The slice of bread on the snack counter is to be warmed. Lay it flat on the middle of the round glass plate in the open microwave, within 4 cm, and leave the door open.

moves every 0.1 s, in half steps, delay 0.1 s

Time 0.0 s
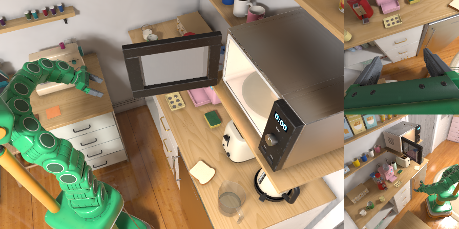C552 R399779510573567512519497402094e340711439

hold
R505502497502504501500
R512504491509508502497
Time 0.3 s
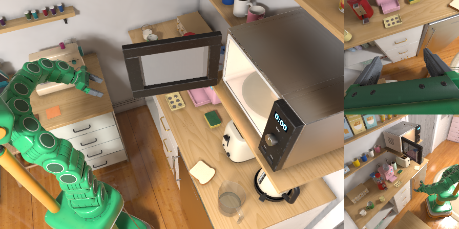C552 R399779509573567512519497402094e340711439

R526508481520516506500
R541514472529528510500
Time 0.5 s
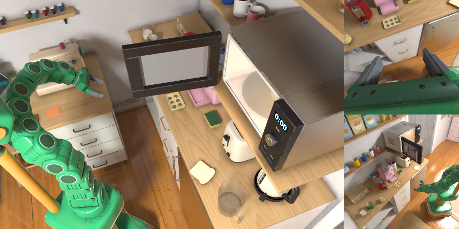C552 R401780508573567512515502401091e340711439

R535510475527524508500
R518504488513512503500e515492492
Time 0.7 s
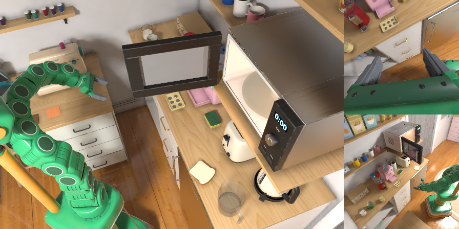C552 R406782505571569512503513401091e342712437

Re523482501
R498500500e524480505
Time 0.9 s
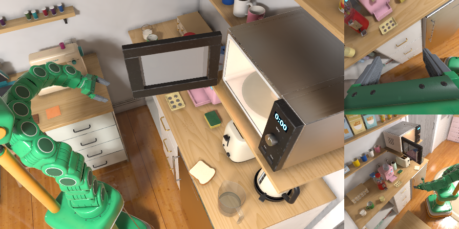C552 R407782504571569512501517401091e343711435

Re524482505
Re526482504
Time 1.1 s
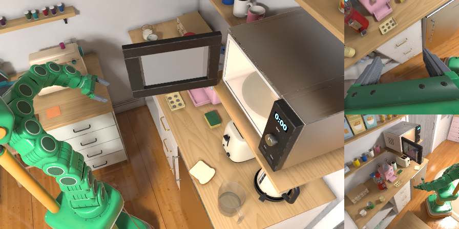C552 R407782504571569512501517401091e346709436

R514504490509510502496e526488498
R548516468533532509500
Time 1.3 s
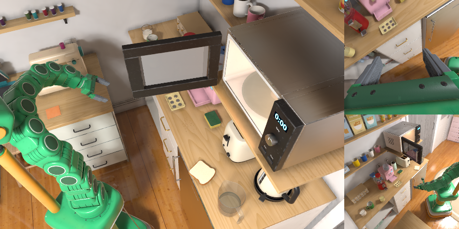C552 R407782504571569512500517401091e349707436

R578526449555552516496e529502464
R592530439564562520500e550496461
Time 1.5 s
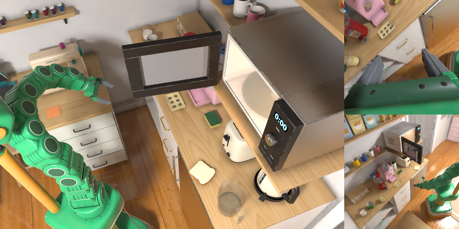C552 R414785500570570512484532407083e351707434

R594532435567566521496e557494462
R595532432567568521500e555498464
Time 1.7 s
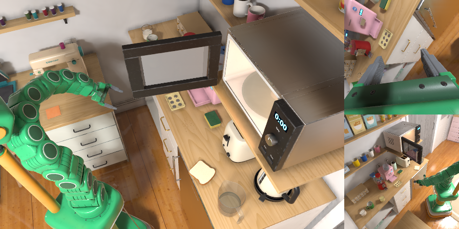C552 R424788493568572513461551424079e356706430

R595534434565568522496e557500470
R596532436565568522500e560500474
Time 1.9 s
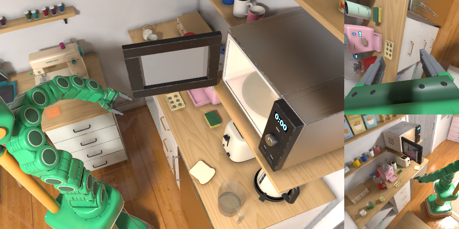C552 R434792486565574515440563451075e362706427

R594532435563568522497e560500478
R590532438558566521500e556504485
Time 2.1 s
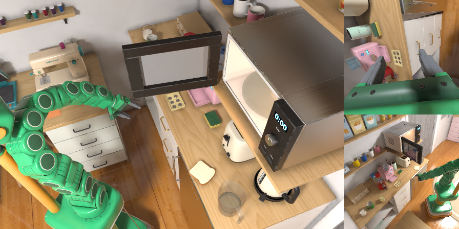C552 R445796479563576516426565484072e369706424

R585528441554564520496e555504491
R579526444548560520500
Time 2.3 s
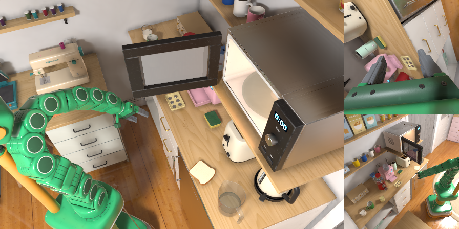C552 R454799473561577517421559516068e375706422

R574524450545556518500
R572524450543554519496
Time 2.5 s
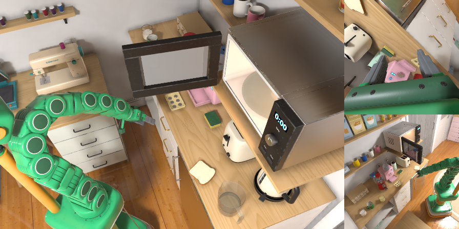C552 R462802467559579518423548542068e381707421

R571522452543554517500
R571524450541554517500
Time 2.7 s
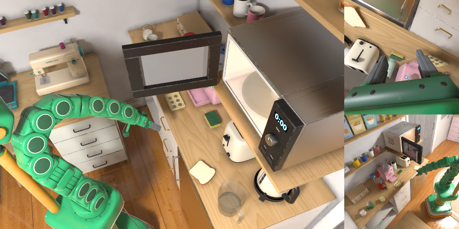C552 R470805462557580519431534564064e388707421

R569524453541554517496
R569524451539554518500
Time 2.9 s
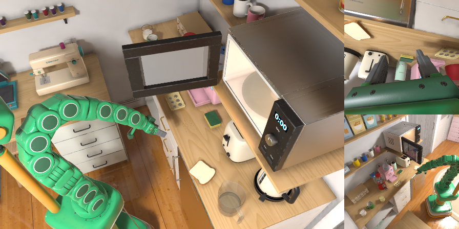C552 R477808457555581520444519581060e395707420

R571524450537554518496
R574526450540556519500
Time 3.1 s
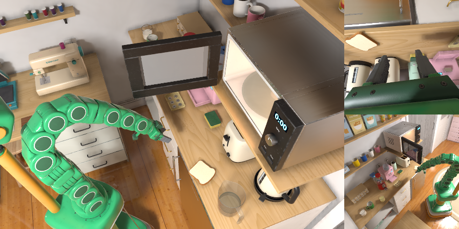C552 R484810452554582520461503592056e404707418

R576528447542560521500
R577528445542564521496
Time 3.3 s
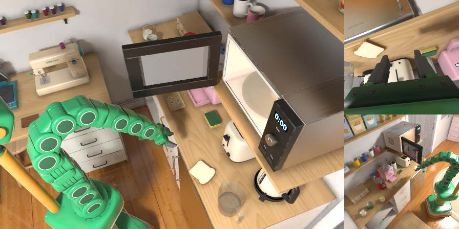C552 R492813447551583521482486597056e414707415

R585530441542570523500
R590532438545572526496
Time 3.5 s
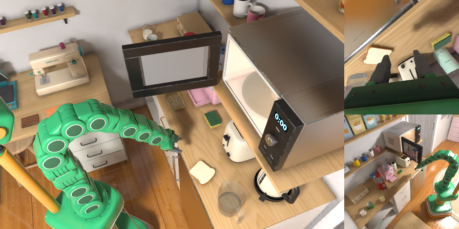C552 R501816441549584522507471595052e424708410

R590532436545574526500
R584530439541570525500
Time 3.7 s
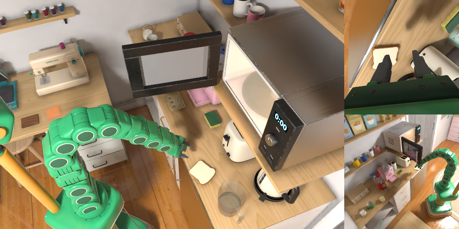C552 R510819435547585523536458583048e436710405

R572526450534560521500
R558518460526548514497
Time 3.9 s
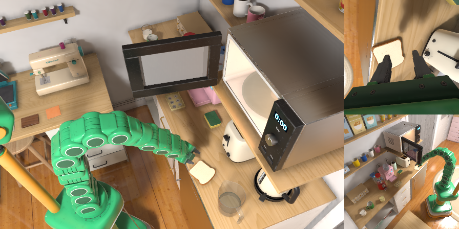C552 R519823429544586524559452565048e447712399

R537514473519532510500
R523510484512518505500
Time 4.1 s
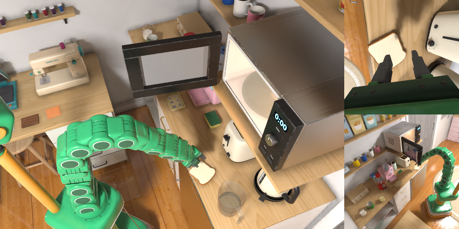C552 R524825425543587525571450550045e453714396

R511502493504508501500
hold
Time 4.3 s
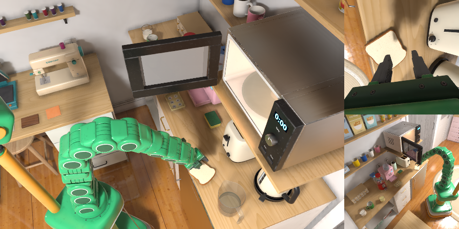C552 R526825424543587526574450545045e456716394

hold
R502500500500500500500
R502508501
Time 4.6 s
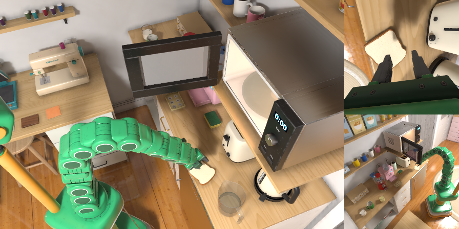C552 R526825424543586525574450544045e456716394

R502520501
R504536501
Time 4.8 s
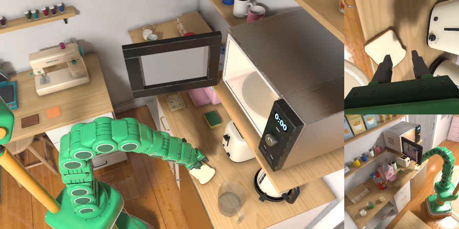C552 R527826424543587525574450544045e457716394

R505548503
R502552501
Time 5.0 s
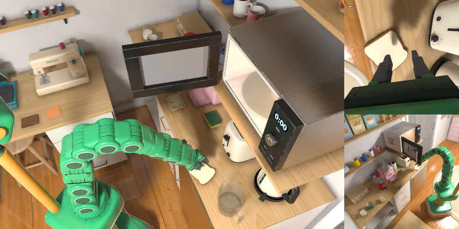C552 R527830424543587526574450544045e459718393

R500548500
R500536500
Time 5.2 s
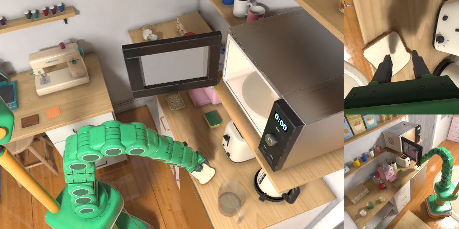C552 R527835424543587526574450544045e463722392

R498524500500498500500
R492512502500488500500
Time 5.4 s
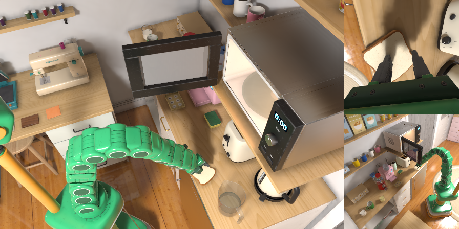C552 R528840424543586526574450544045e465725391

R486504501500476500500
R480502501500466500500
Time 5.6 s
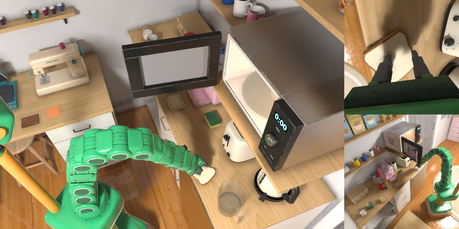C552 R527841425542586527573450547045e466726389

R478502501500458500500
R476502502500454502500
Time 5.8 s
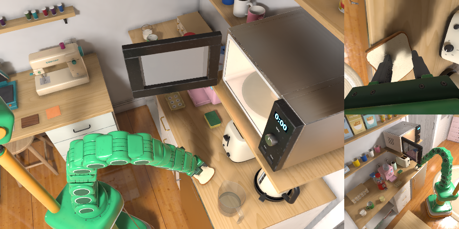C552 R525841425539586532566450555045e467727384

R473502500500452502500
R471502499500454502500
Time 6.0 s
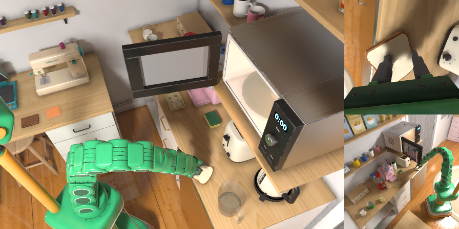C552 R523841425533586538556450566045e468728377

R473502498500456502500
R477502497500462500500
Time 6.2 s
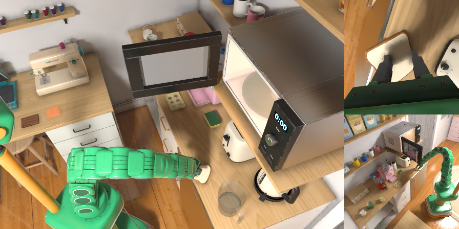C552 R520841425526586543544450574045e469730371

R483500496500468500500
R491488498500482502500
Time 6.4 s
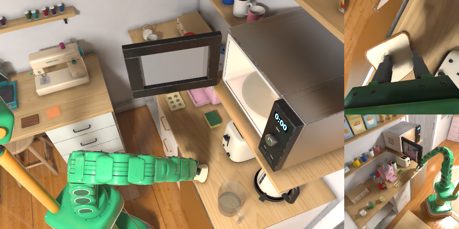C552 R517841425520586546532450580045e469732367

R498478499500494502500
R498482500
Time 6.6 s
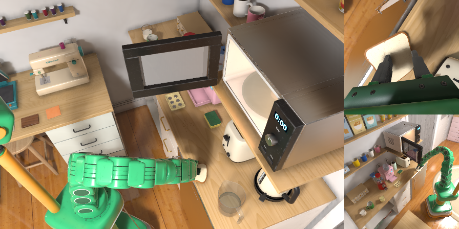C552 R516840425516586548526450582045e469732365

hold
hold
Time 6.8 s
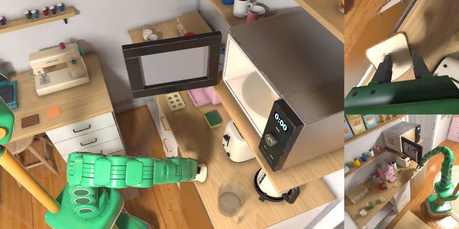C552 R516838425515586548526450582045e468730365

hold
R486500477516500496500
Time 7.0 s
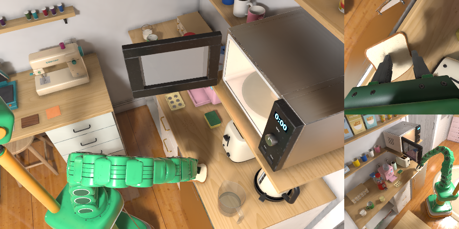C552 R516838425515586548526450582045e468730365

R471500455531500491500
R468502450536500487503
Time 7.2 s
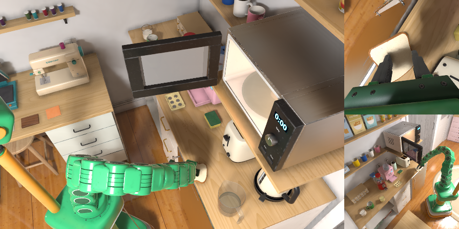C552 R514838422517582554525443578045e467732359

R470508452537500489500
R471518454537498489507
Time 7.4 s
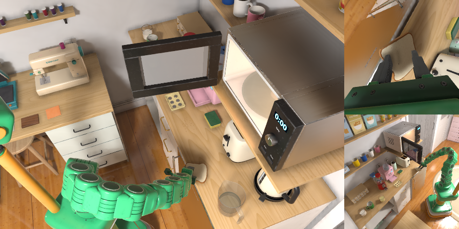C552 R510838417521573565522432570048e461742342

R482528467537498489500
R492534485535500490500e468636415
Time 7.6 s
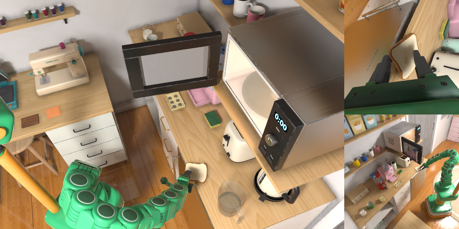C552 R508840412524562574518422560052e454755327

R495540497533500492500e486622442
R502530518533498490500e509596469
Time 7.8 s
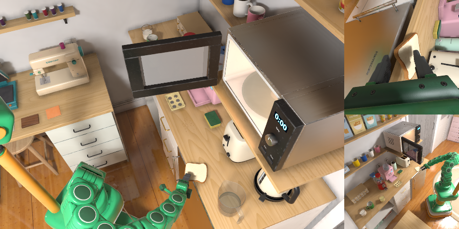C552 R507844411526551582515414549052e450770317

R511518537531498491478e531572493
R512506534521500493500e530542503
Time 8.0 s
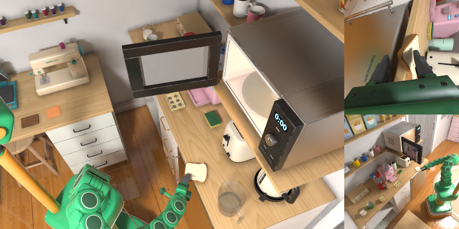C552 R508847414528539588512408537052e450781313

R508494519511500495460e515518505
R501490506506500499473e504498501
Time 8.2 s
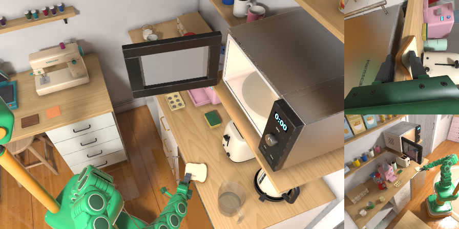C552 R509847417529532590509405531029e454787314

R500490498e502488500
R499494496500500500497e502486500
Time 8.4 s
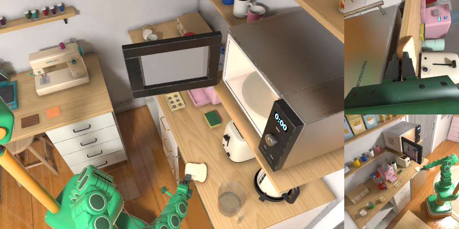C552 R509846417529531591509405529010e454787314

R500496498e504488501
Re502494501
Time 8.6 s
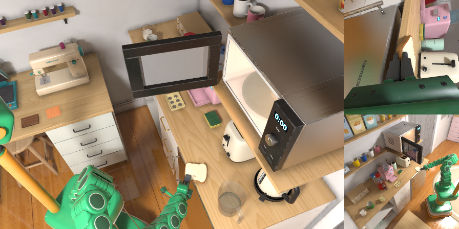C552 R509846417529531591509405529007e455785314

hold
hold
R498486499
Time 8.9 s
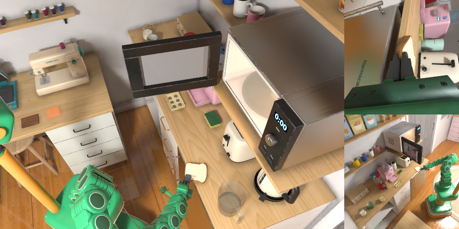C552 R509845417529531591509405529007e455785314

R497470495500500500503e501458504
R497448488e500426508
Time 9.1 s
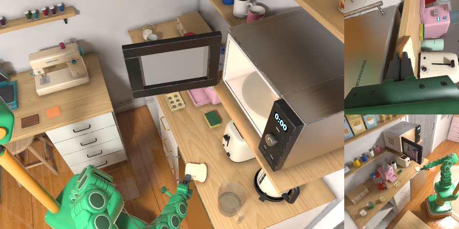C552 R509844417529531591509405529006e455784314

R498426484e488410511
R501410485500500500497
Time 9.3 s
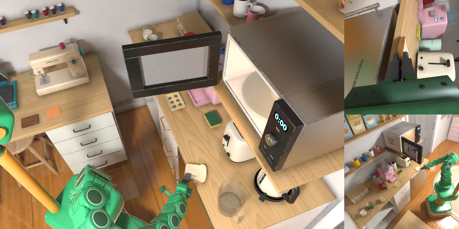C552 R509839416529531591509405529009e455776315

R504400489500502500500
R511394493502504500500
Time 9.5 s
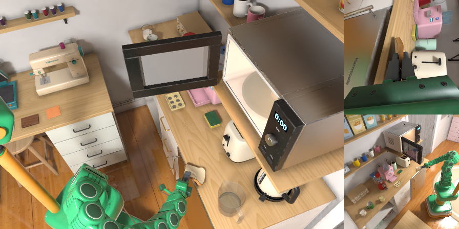C552 R509830414529532590510405530009e452765316

R520392499502508500504
R531390509500510500500
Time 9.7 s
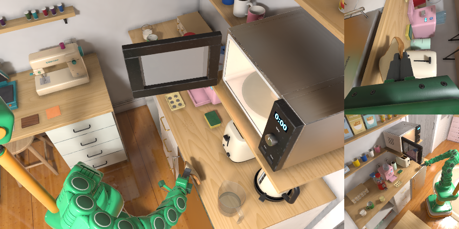C552 R509818413530532590510405530005e449754319

R541386519500512498500
R549386523501516498497
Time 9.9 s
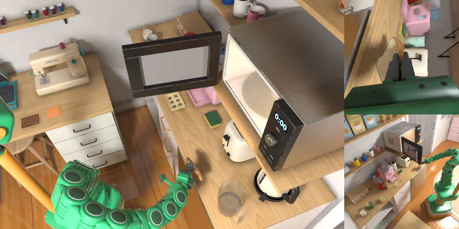C552 R512807414532533589512406531009e445744324

R550386527502516500500
R548388528502516500504
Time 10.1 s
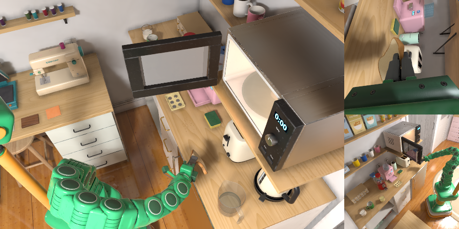C552 R517795417537533587513406531005e443735330

R547384524503518497500
R542382523505520495500
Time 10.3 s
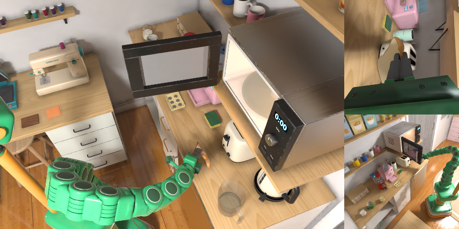C552 R522783420541534585515406530007e442726336

R536378520505522495500
R530374515506524492500
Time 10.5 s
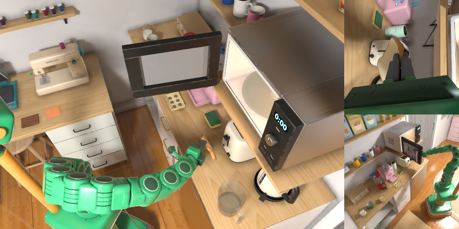C552 R527770422547533582516406529008e440719342

R526372514510524491500
R517372512512524489500
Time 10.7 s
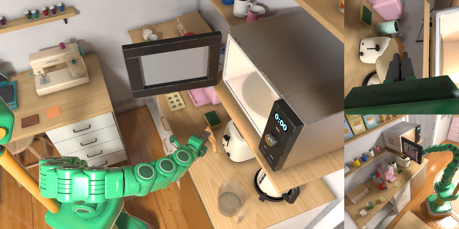C552 R530757424554531578517405526008e435712347

R510372508514526489500
R506370507513526487500
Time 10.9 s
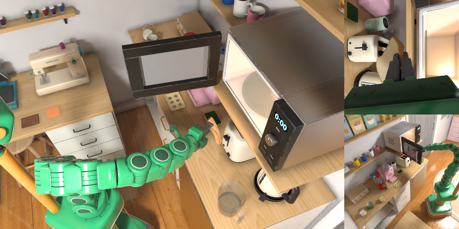C552 R532743426561527574516404521008e430707351

R509368504513526487500e454462531
R525374511515524486500e480466536
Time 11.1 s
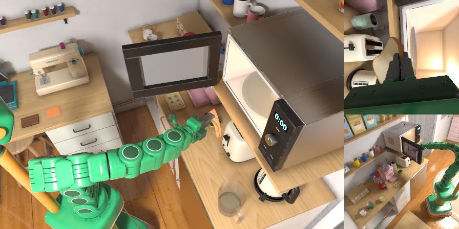C552 R532730427569521569514402516008e425702355

R547390518513524487500
R564426526510516489500
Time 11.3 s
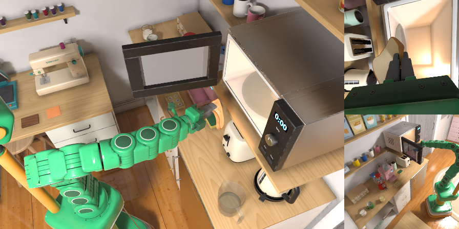C552 R535716428575515564511401510008e422697360

R572456526508510492500
R560482519
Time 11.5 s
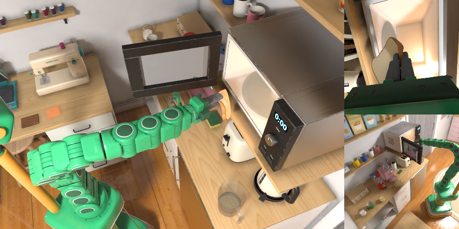C552 R541708431579511560508401507008e425695365

R535492510503504495500
R517496504
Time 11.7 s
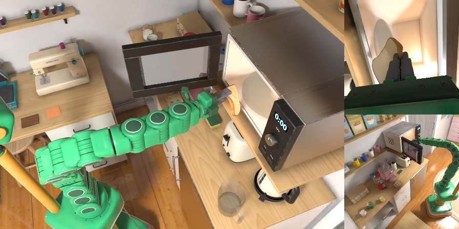C552 R548706433581509559507400505008e432695368

hold
hold
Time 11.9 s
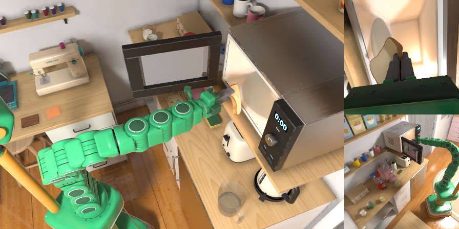C552 R550705434581508558506400504008e434696368

hold
hold
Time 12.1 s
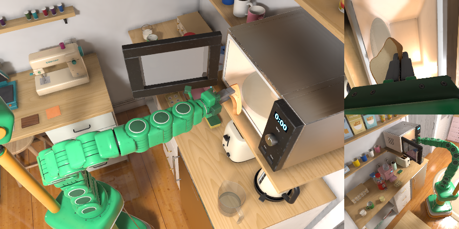C552 R550705434581507558506400504008e434696367

hold
R502500500
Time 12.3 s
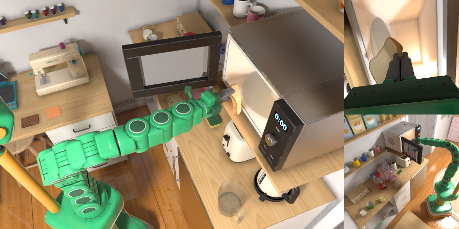C552 R550705434581507558506400504008e434696367

hold
hold
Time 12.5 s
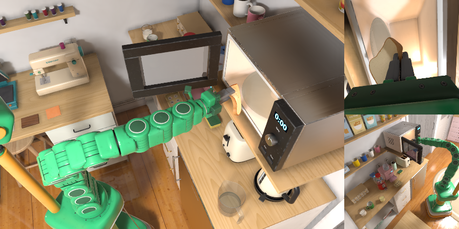C552 R550705434581507558506400504008e434696367

hold
hold
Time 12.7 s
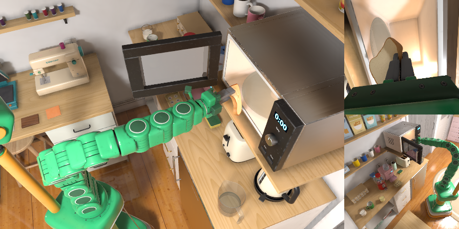C552 R550705434581507558506400504008e434696367

hold
hold
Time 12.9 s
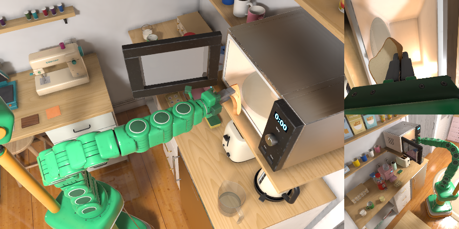C552 R550705434581507558506400504008e434696367

hold
hold
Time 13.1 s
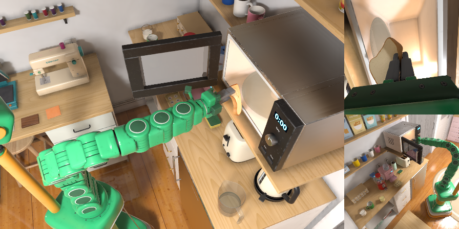C552 R550705434581507558506400504008e434696367

hold
R513498503
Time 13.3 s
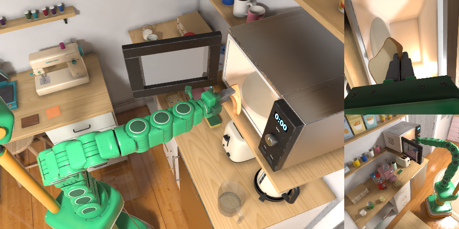C552 R550705434581507558506400504008e434696367

R529498508
R555500516
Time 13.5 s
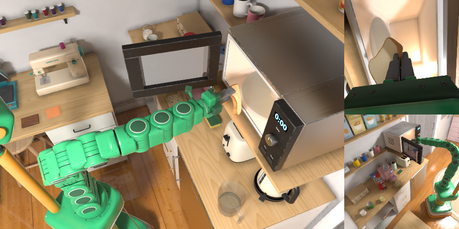C552 R551705434581507558506400504008e435696368

R577500521
R592498524
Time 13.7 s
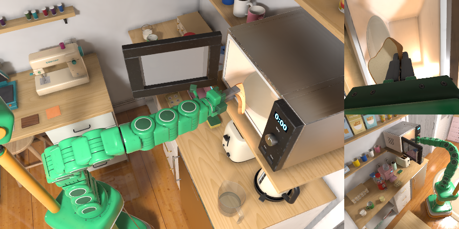C552 R557705435581508558506400504008e440696371

R601498526
R600496524501500498500e594524542
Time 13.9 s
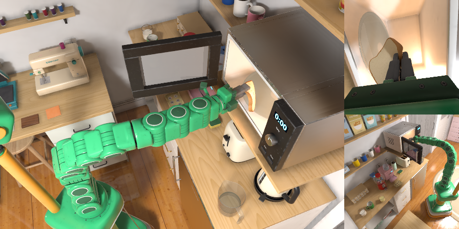C552 R567706438581508558507400505008e449697377

R594496525e591528538
R593496521501500498500e588530541
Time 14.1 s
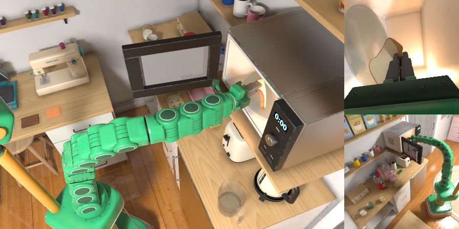C552 R578705441581509558507400505008e459699383

R589494520e584532542
R588496523e583536540
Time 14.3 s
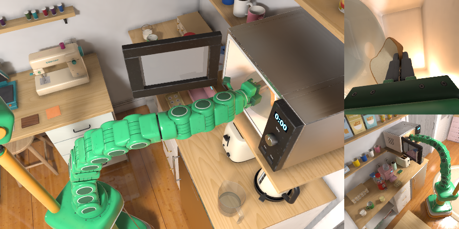C552 R588705444581509558507400505008e469702388

R581498522501502498500e581540536
R572496518e574542528
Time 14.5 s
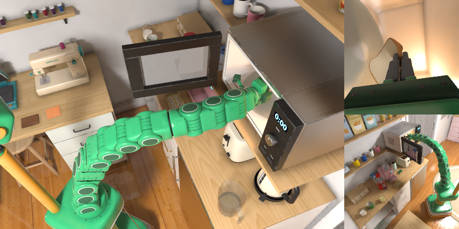C552 R598705446581510558508400506008e478705393

R585520529500498502500e595562527
R582558542495496512500
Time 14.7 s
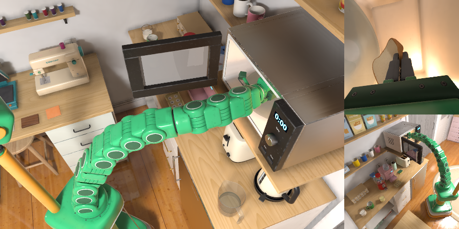C552 R601701445582507557505400505008e480705396

R545574533490498519500
R489560515488500519500
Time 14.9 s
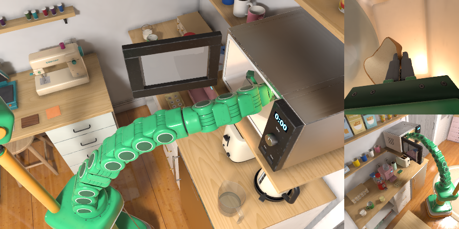C552 R610707450581513557510401508008e491713398

R459550510486500520500
R452548513485500522500
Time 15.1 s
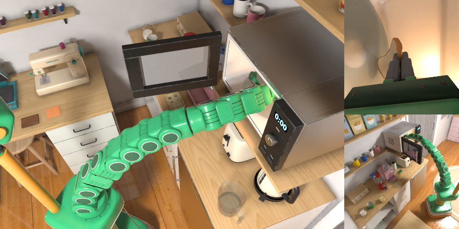C552 R610714451580521557517402512008e491713400

R449544512485500522500
R453540509485500522500
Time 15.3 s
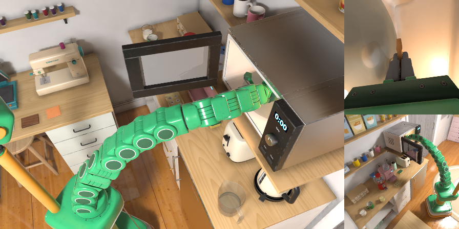C552 R604719453578530555525405518008e487711402

R459536508484500520500
R468526505488500517500
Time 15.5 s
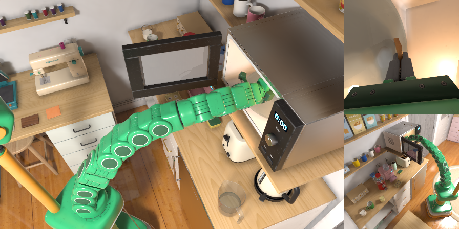C552 R599723454575539553532408523008e484708404

R477520506491498514500
R486512503
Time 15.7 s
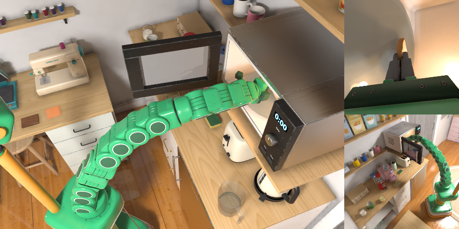C552 R595727455573546551537411527008e482707405

hold
R498502500499500502500
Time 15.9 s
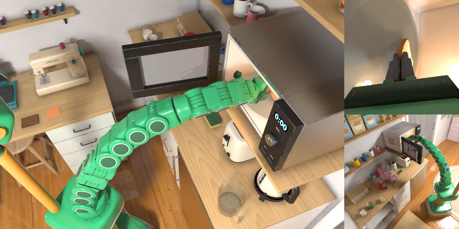C552 R594728455571549551540413529008e482707405

hold
R500500500
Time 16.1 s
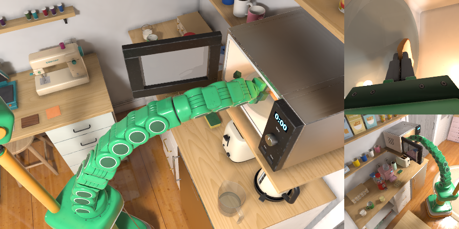C552 R594728455571550550540413529008e482707405

R500500500500500500516
R500498500
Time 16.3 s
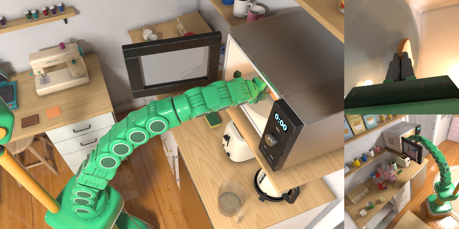C552 R594728455570550550541413529008e482707405

R502494501
R505492503
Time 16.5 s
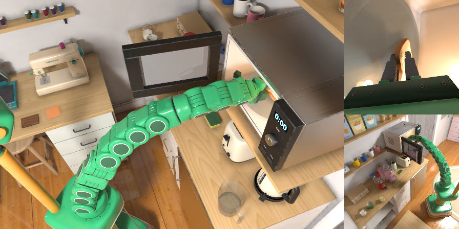C552 R594728455571550550541413529024e482707406

R503492503
R494492499
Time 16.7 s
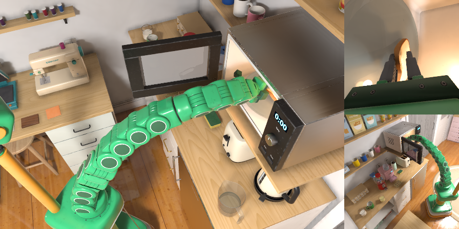C552 R594727456570550550541414529024e483707406

R480494494
R460498489
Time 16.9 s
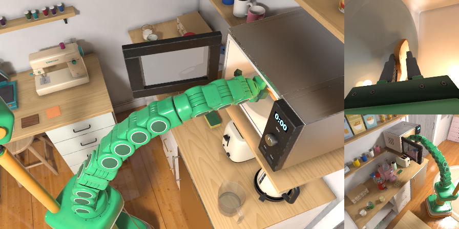C552 R594727456570550550541413529024e482707406

R441498485500500500511e434460491
R428486474e424454481
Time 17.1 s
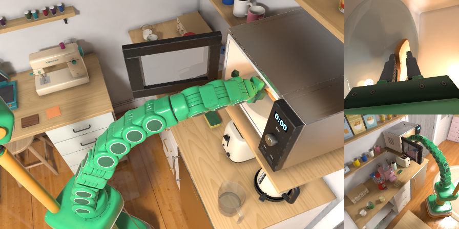C552 R590727455571550551540413529024e478704405

R425476460499502502519e421454471
R421464453e418456468
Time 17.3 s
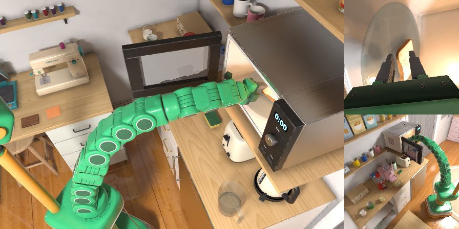C552 R582726452571549551540413529035e469699403

R420460449499500502520e418458468
R416460450497500503500
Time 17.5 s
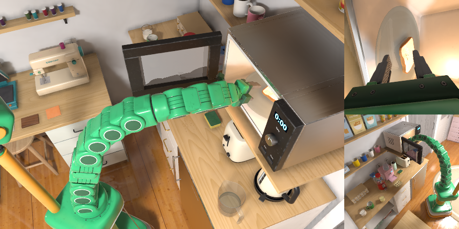C552 R574722447571549551540413528050e460695400

R413458455497500503524
R413458461497500505500
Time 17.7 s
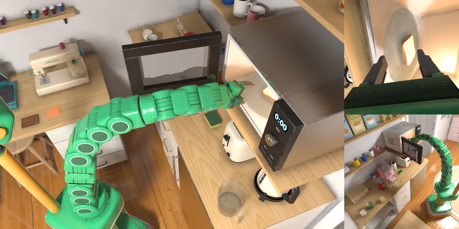C552 R565718442571549551540413529069e451691396

R420462467497500505511
R436466474497500505500
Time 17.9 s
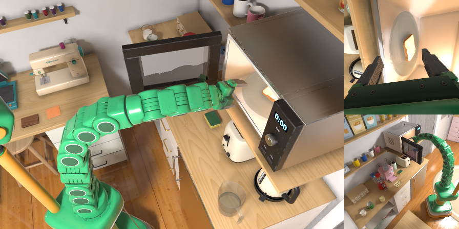C552 R555714438570550550541414529088e442687393

R459480483
R477488491
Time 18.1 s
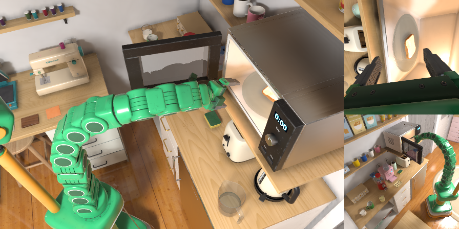C552 R548711435570552550542414530094e435685392

R493492496498500500500
R500496498
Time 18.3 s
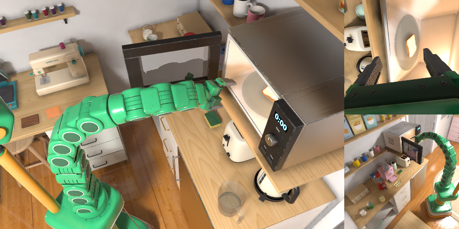C552 R545710434569552550543415530094e432684391

hold
hold
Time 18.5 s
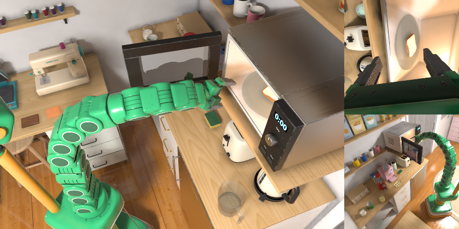C552 R545709434569553549543415531094e432684392

hold
hold
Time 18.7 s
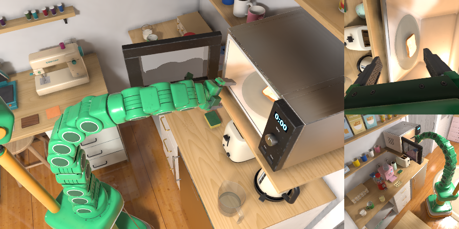C552 R545709434569553549543415531094e432684392

R500498500
hold
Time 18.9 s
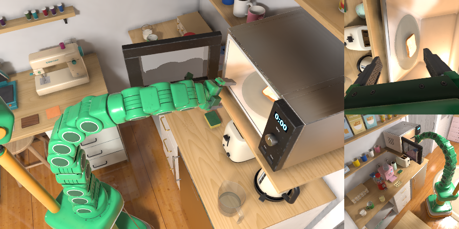C552 R545709434569553549543415531094e432684392

hold
hold
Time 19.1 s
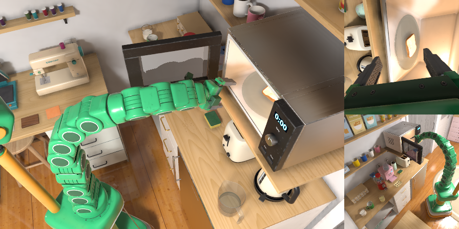C552 R545709434569553549543415531094e433684392

done
